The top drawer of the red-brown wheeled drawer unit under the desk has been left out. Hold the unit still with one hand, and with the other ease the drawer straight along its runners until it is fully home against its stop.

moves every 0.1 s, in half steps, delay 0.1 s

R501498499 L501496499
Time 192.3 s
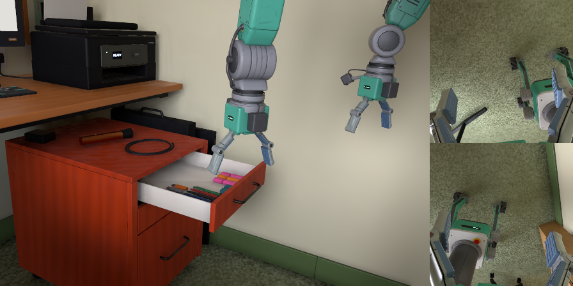C518 R603558471500600500587500550116e640427456 L521570424500600500587500550116e531434399

B503499503
B511498510
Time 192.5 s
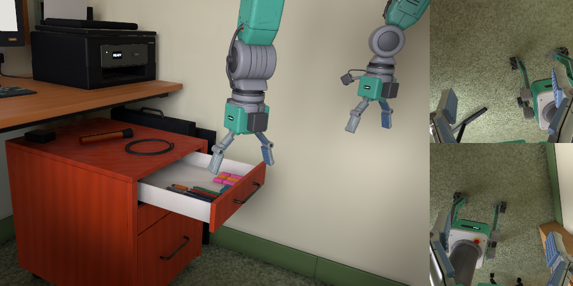C518 R603558471500600500587500550116e640428456 L521570424500600500587500550116e531434399

B522496519
L500500503 B532493528
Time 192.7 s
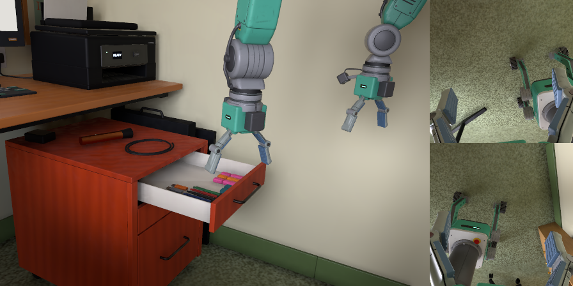C518 R600557473500600500586500552116e637428458 L519569424500600500586500552116e530434400

B542491536
B550490543
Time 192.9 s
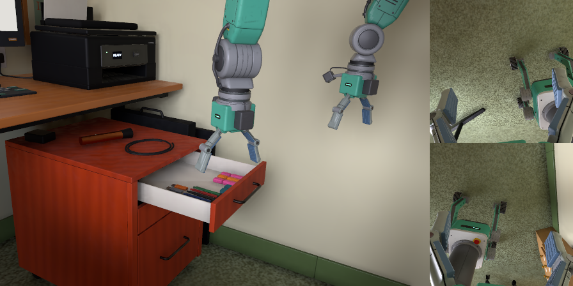C518 R594557478500600500584500555116e631428465 L515570426500600500584500555116e526435402

B556490549
B561489554
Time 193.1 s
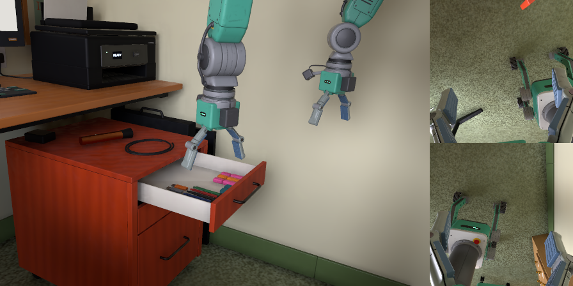C518 R580558488500600500579500561116e621428475 L505570429500600500579500561116e520435405

B564489556
B564489556
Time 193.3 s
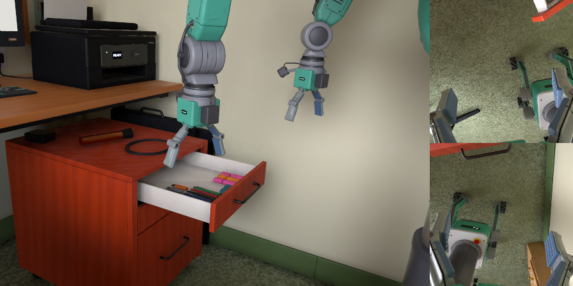C518 R564558496500600500573500568116e607428486 L495570432500600500573500568116e511435409

B563489555
B559490552
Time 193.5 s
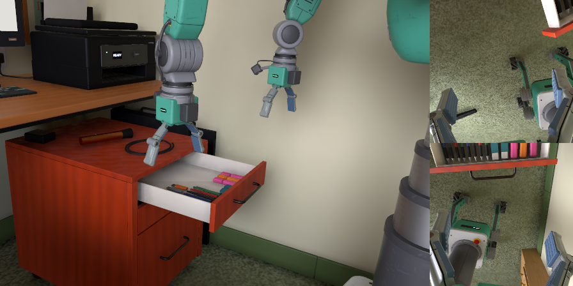C518 R547558504500600500567500574116e590428497 L484570433500600500567500574116e502434412

B554490548
B548491542
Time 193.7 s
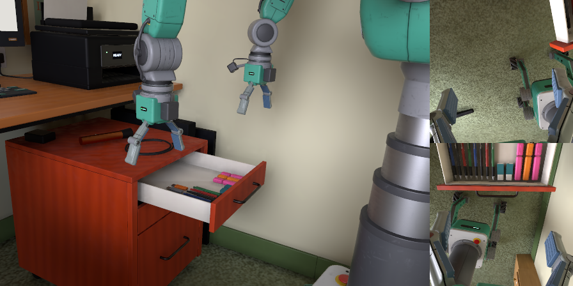C518 R532558509500600500561500579116e575428506 L474570434500600500561500579116e494434414

B539492534
B530494526
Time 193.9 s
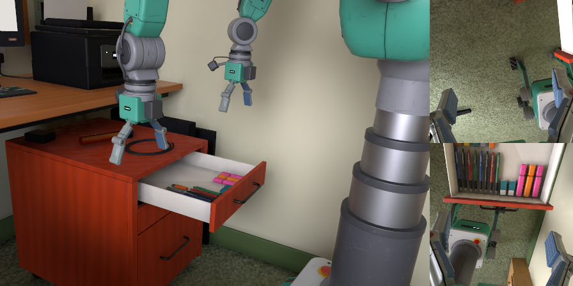C518 R519558512500600500556500583116e561428512 L466570433500600500556500583116e487434415

B519496517
B508498507
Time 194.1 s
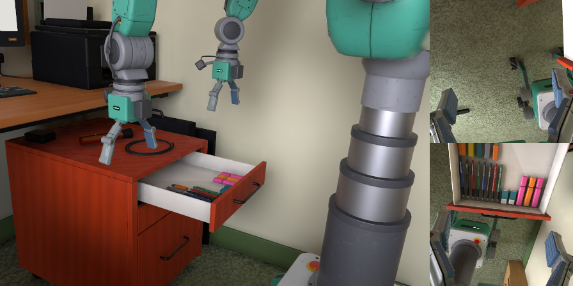C518 R512558513501600500553500585116e552428516 L462570433500600500553500585116e482434415

hold
hold
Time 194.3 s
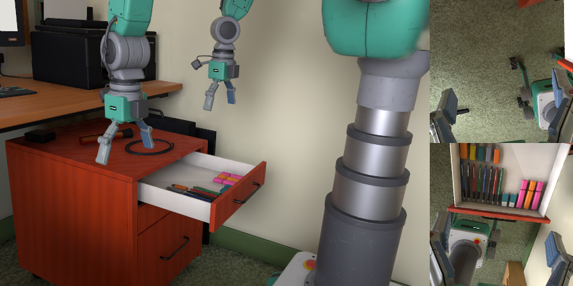C518 R511558514501600500553500585116e550427517 L461570433500600500553500585116e481434415

hold
hold
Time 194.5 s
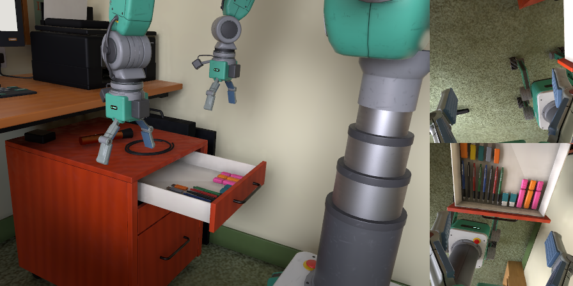C518 R511557513500600500553500585116e550427517 L461570433500600500553500585116e481434415

hold
R503496500
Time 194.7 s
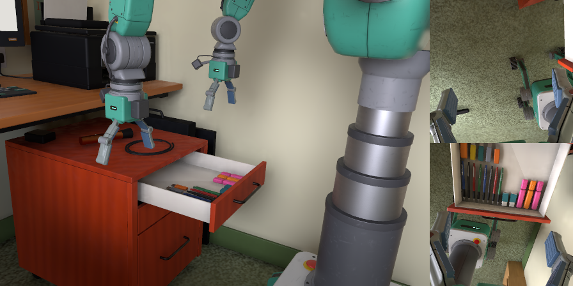C518 R511558513500600500553500585116e550428517 L461570433500600500553500585116e481434415

hold
hold
R519508493499500499460 L498500518504500502460
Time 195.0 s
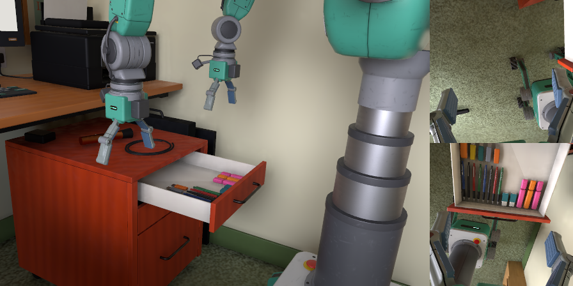C518 R511557513500600500553500585116e550427517 L461570433500600500553500585116e481434416

R539518483496500498460 L495506541508500503460
R557534473493498498460 L490512565513500505460
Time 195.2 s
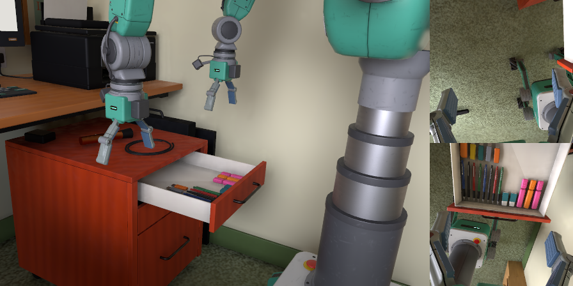C518 R512558513501600500553500585116e550428517 L461570434500600501553499585116e481435416

R569546468493498498500 L486514582515500508500
R573554467492498497460 L485516589518500508500
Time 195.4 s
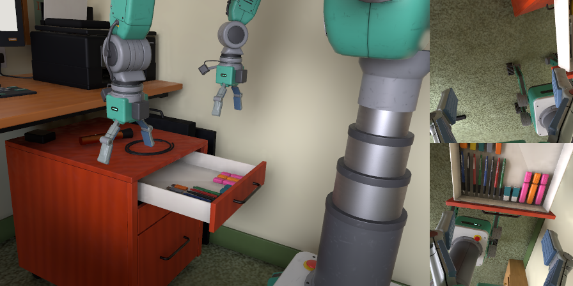C518 R516561511501600498553501585109e549429517 L460571439499600504553497585116e480437417

R572558468492498497460 L485518589518500508460
R567564469492498497460 L483520587518500508460
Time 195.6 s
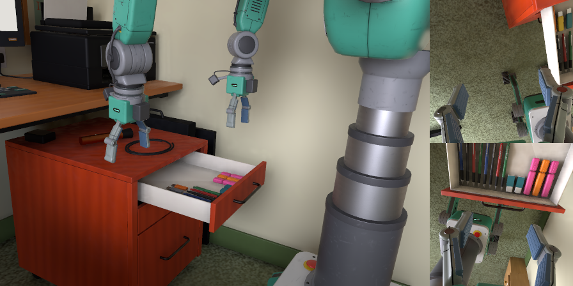C518 R526568506502600494552504586076e547432515 L458574451496599512553492584081e480441420

R562568472492498497460 L485522589518500508460
R554574476492498497460 L483524587518500508460
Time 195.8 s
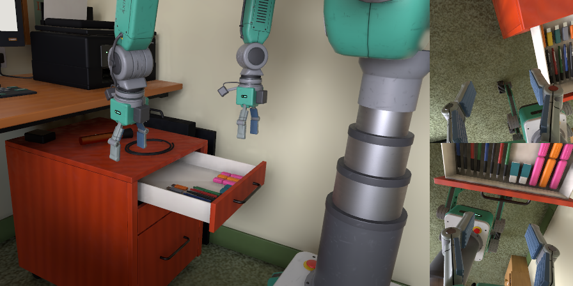C518 R533576503504600491551506586063e544438515 L456576461493598518553488584074e480446422

R547578477493498496462 L485524586520500506460
R540584481493498496500 L483528584520500506466
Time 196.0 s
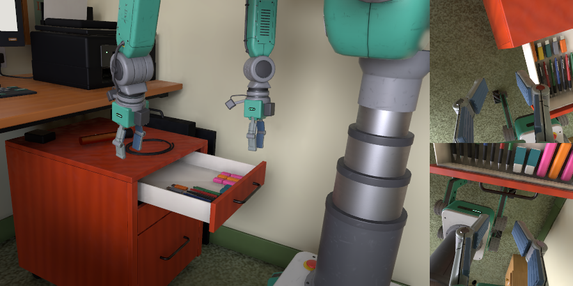C518 R539584500505599488550508586036e541446515 L453579470491597524554484583034e480451424

R532586484492498497500 L482532583518500508500
R524590491492498497500 L483536582518500508500
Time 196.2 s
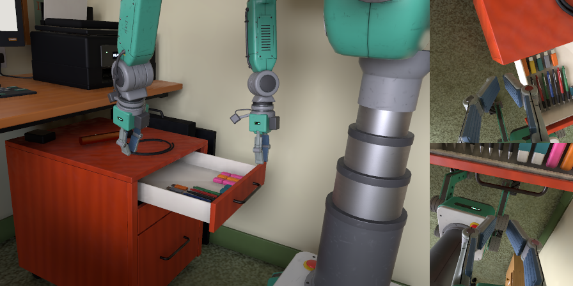C518 R544594498507599485550509586005e538456515 L451583480489594531554479582000e480458426

R516590493492498497500 L485538577518500508500
R509580497493498498500 L488540563517500509500
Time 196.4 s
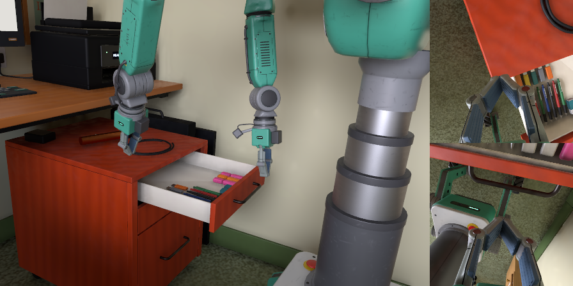C518 R546604497509598482549512586000e538467518 L449587489487592537554476580000e480466428

R503566500494498500500 L490540548515500508500
R500548500496498498500 L492534532513500505500
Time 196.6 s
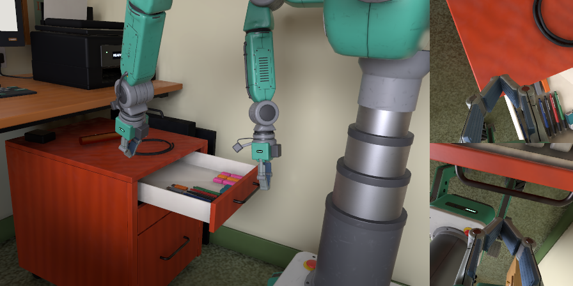C518 R547614497510597479549514586000e539477522 L448592497484589542555472579000e481475429

R497534500 L494524517508498503500
R499516499 L497510506
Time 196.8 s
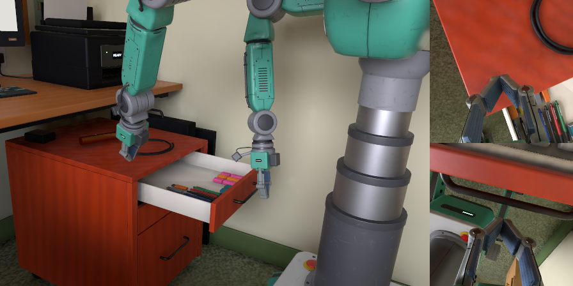C518 R547619497510597477548515586000e541484525 L447595500483587546556470578000e481482429

R501502499500500500500 L500502500501500501500
hold
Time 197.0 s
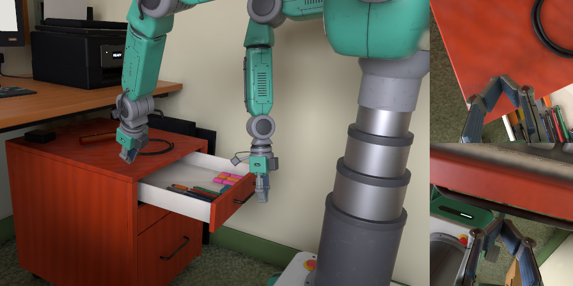C518 R547622497511597477548515586000e541486525 L447598502482586548555469577000e482485429

hold
hold
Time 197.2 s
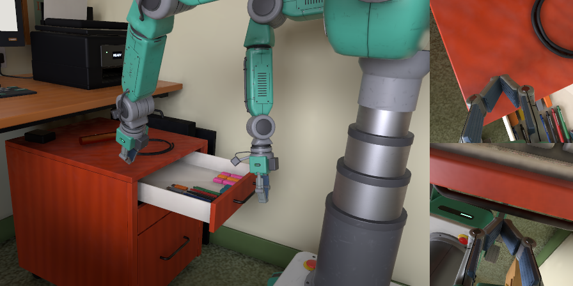C518 R547622497511597477548515586000e541487526 L446598502482586548555469577000e482485429

hold
R501494499 L503494497
R500494497 L503492497
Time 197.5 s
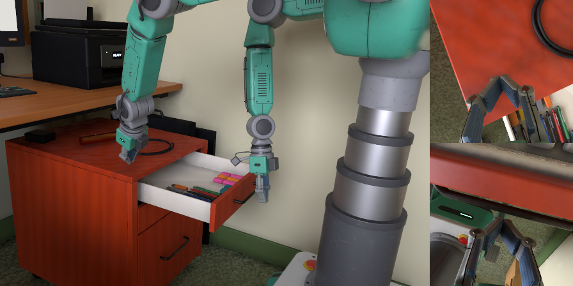C518 R547622497511597477548515586000e541487526 L446598502482586548555469577000e482485429

hold
hold
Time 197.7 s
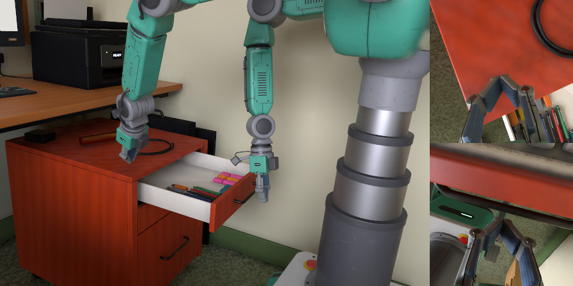C518 R547622497511597477548515586000e541486525 L447598502482586548555469577000e482484429

hold
L503504497
L503516497
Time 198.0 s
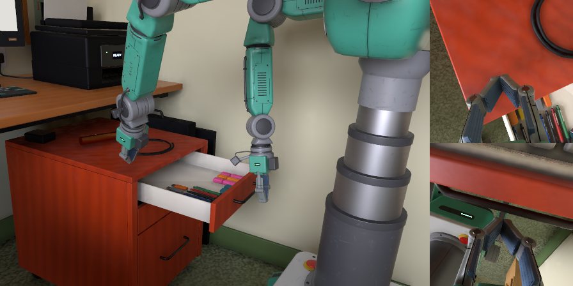C518 R547622497511597477548515586000e541486525 L447598502482586548555469577000e482484429

R501496499 L503526497
L504526496
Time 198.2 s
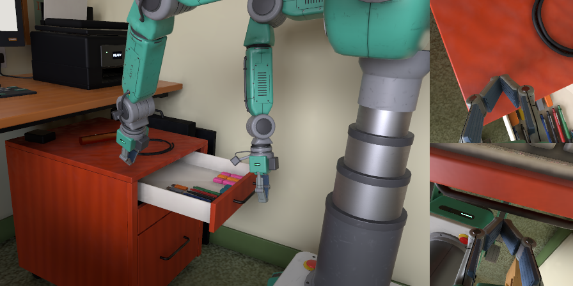C518 R547622497511597477548515586000e541486525 L447600502482586548555469577000e482486429

L503518497
L503520497
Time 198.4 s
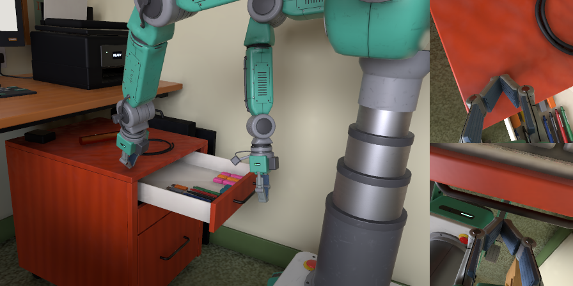C518 R547621497511597477548515586000e541486525 L447601502481586548556469577000e482488429

hold
hold
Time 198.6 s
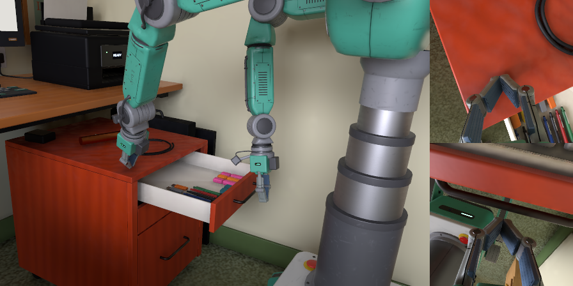C518 R547621496511597477548515586000e541486525 L447601502481586548556469577000e482489429

R493500504 L506522497
R484502509
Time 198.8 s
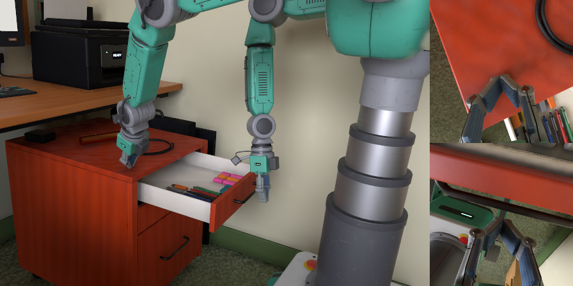C518 R547622497511597477548515586000e541486526 L447601502481586548556469577000e482489429

R476502512
R473502515501500501500
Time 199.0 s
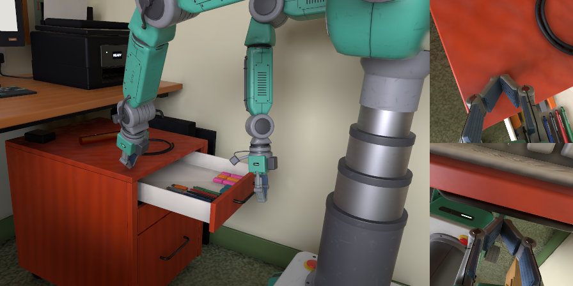C518 R545622497511597477548515586000e542487527 L447601502481586548556469577000e482489429

R465500519503500506500
R457500521504500510500 L503520497
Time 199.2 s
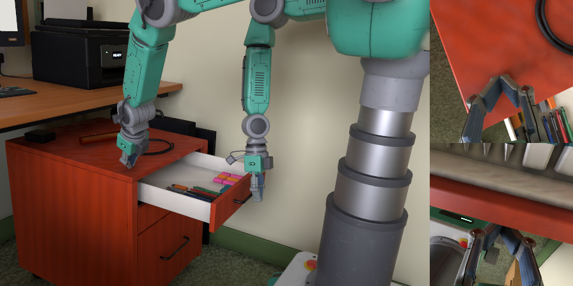C518 R543622499511597477548515586000e542487528 L447601502481586548556469577000e482489429

R444500528505502511500
R440500532507500513500
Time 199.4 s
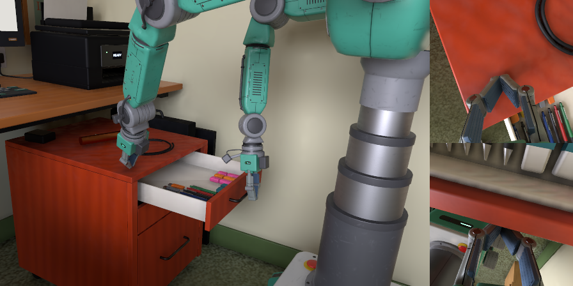C518 R540622500509597478548515587000e542487528 L447601502481586548556469577000e482489429

R435500533508500514500
R437500532508500514500
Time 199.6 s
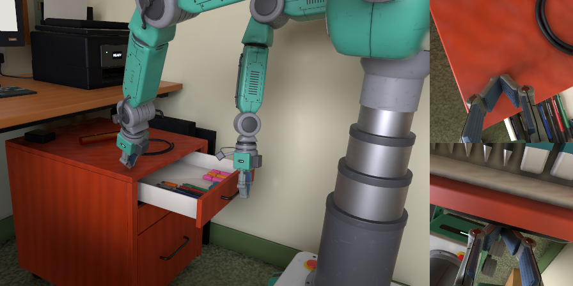C518 R533623504504598480547516587000e542487528 L447601502481586548556469577000e482489429

R437500532508500514500
R438502534508500514500
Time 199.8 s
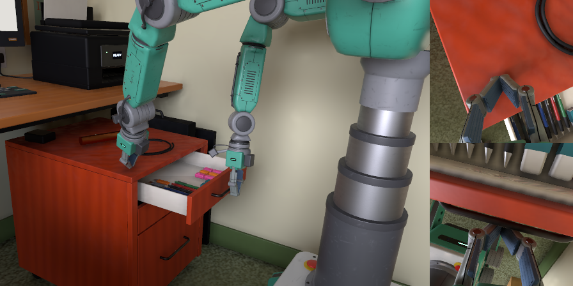C518 R525623508497599484546516587000e542487527 L447601502481586548555469577000e482489429

R437502535507502516500
R438500534507502516500
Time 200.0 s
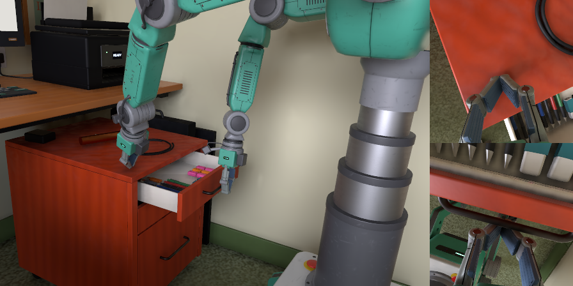C518 R518623512492599487545515588000e542488527 L447601502481586548555469577000e482489429

R438500534508500514500
R437500532507500513500
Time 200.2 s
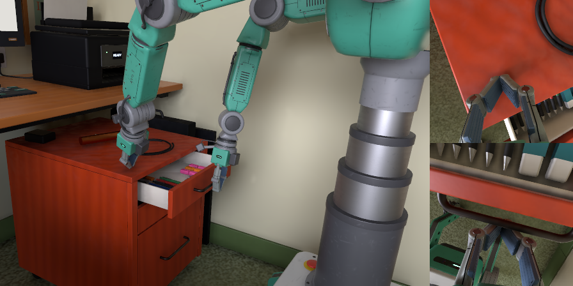C518 R513623515487599489545516588000e542489527 L447601502481586548555469577000e482489429

R437500532507500513500
R440500532508500514500
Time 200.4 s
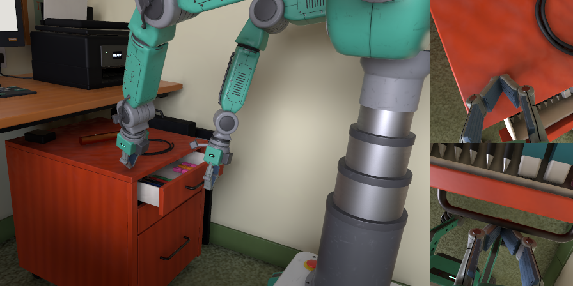C518 R506624518482598492544516588000e543491527 L447601502481586548555469577000e482489429

R447500528507500513500
R454498524505500509500
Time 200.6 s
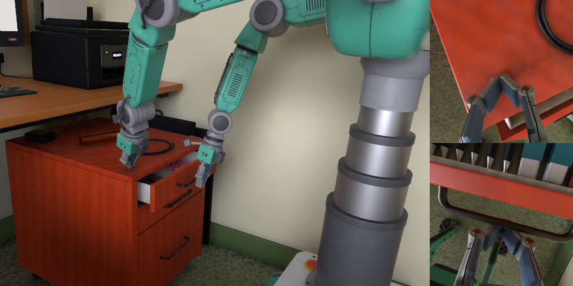C518 R499624522477597494543516589000e543493526 L447601502481586548555469577000e482489429

R463498519
R473498515e515524516
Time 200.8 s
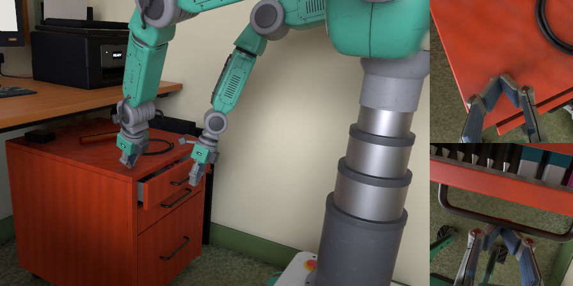C518 R492624525473596497542515589000e543495526 L447601502481586548555469577000e482489429

R478498512
R483498511
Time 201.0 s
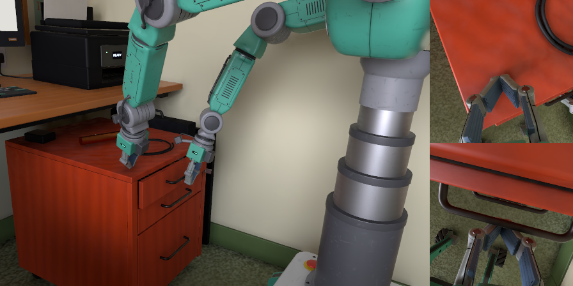C518 R489624527472596497542515589000e545498528 L447601502481586548555469577000e482489429

R487498507
R491500503
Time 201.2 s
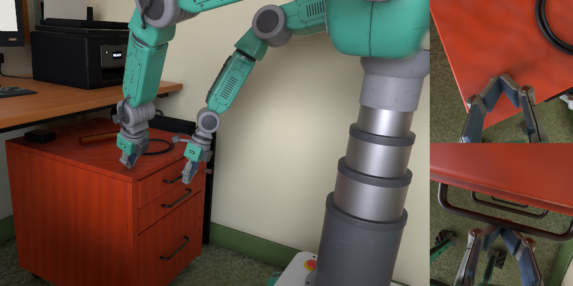C518 R487624528472596497542515589000e546499529 L447601502481586548555469577000e482489429

R493500501
R493498504
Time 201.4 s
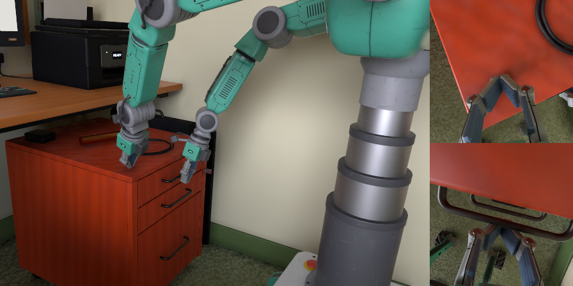C518 R486624529472596497542515589000e546500529 L447601502481586548555469577000e482489429

R490498504
R489498505
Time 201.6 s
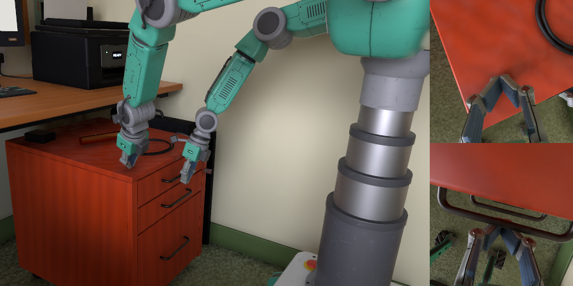C518 R486624529472596497542515589000e546501529 L447601502481586548555469577000e482489429

R489498505500502503500
hold
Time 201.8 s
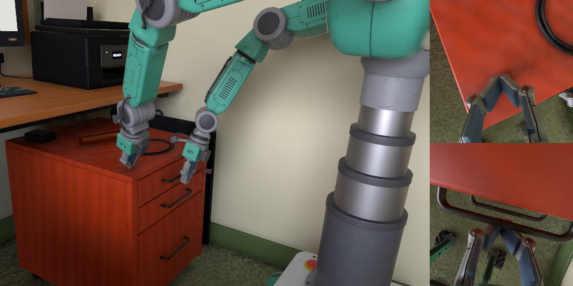C518 R486624529473596497542515589000e547501529 L447601502481586548556469577000e482489429

hold
R500496500500500497500
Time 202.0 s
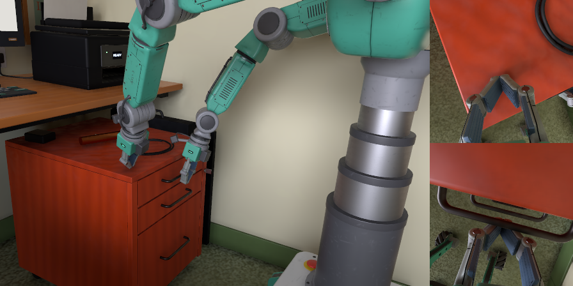C518 R486624529472596497542516589000e547501529 L447601502481586548556469577000e482489429

R514496492497500494540 L506516497499500499520
R542490477495500489540 L506496495497500497500
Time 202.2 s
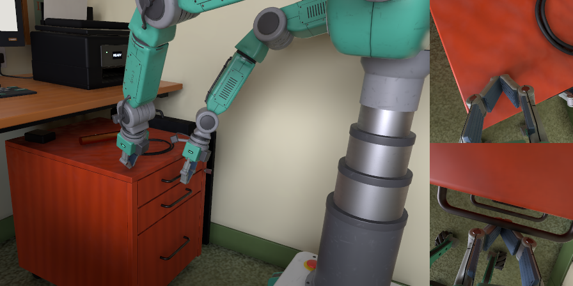C518 R486624529472596497542515589000e546501529 L447601502481586548555469577000e482489429

R566486465492500486540 L510470490493500496540
R573472461492500483540 L516440476489498494540
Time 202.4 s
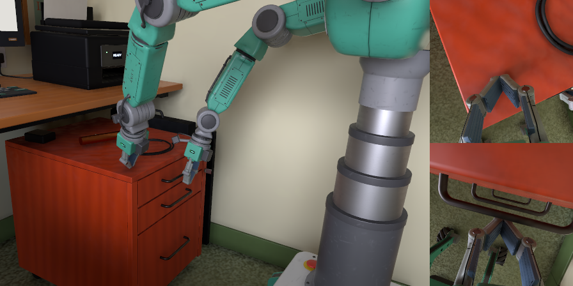C518 R490624527476597495543515589003e546497530 L447601501482586547555469577003e482488429

R575464460491500481540 L522422465487498493540
R566458462491500481540 L530430456489498491540
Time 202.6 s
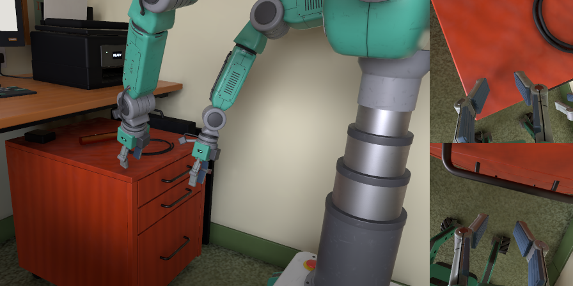C518 R498621523482598492544516588043e544491530 L448596499484589543554471579043e482479430

R556460466491500484540 L532448453489498491540
R540464476493500487534 L528466460492498494535
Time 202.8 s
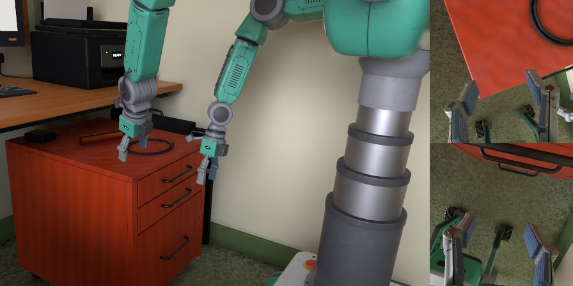C518 R505617519488599488545516588082e544485531 L451588495486591540553473581081e482468430

R529474484496500490500 L521478469493500496500
R514484492 L512488483
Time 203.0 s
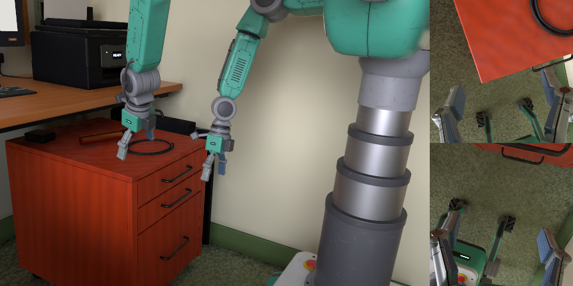C518 R510613516493599486546516587109e544480532 L454584490488592537551474582109e482462430

hold
hold
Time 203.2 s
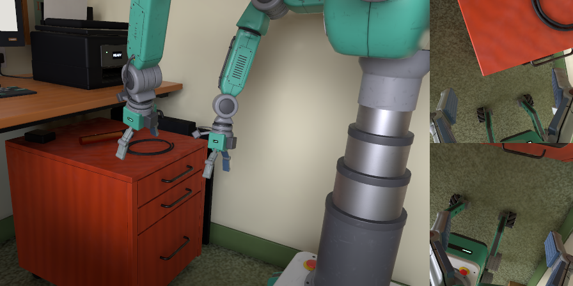C518 R512612515495599485546515587115e544479532 L456583488489593535551475582116e483460430

hold
hold
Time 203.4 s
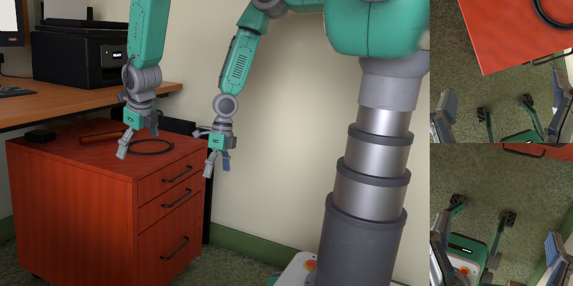C518 R512612515495599485546515587115e544479533 L456583488489593535551475582116e483460430

hold
hold
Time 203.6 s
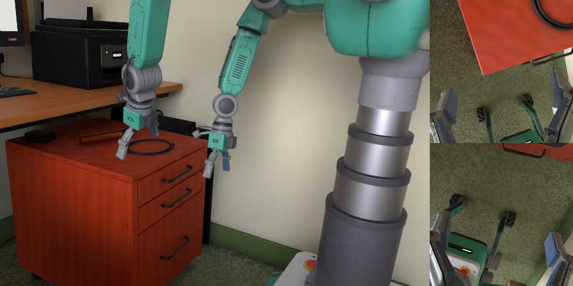C518 R512612515495599485546515587115e544479533 L456583488489593535551475582116e483460430

hold
hold
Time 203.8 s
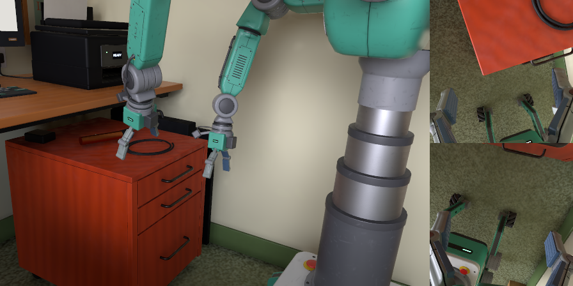C518 R512612515495599485546515587115e544479533 L456583488489593535551475582116e483460430

hold
hold
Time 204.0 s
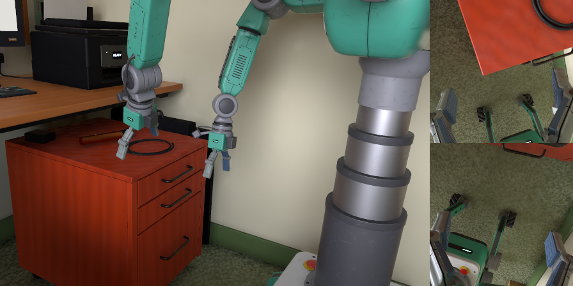C518 R512612515495599485546515587115e544479533 L456583488489593535551475582116e483460430

done
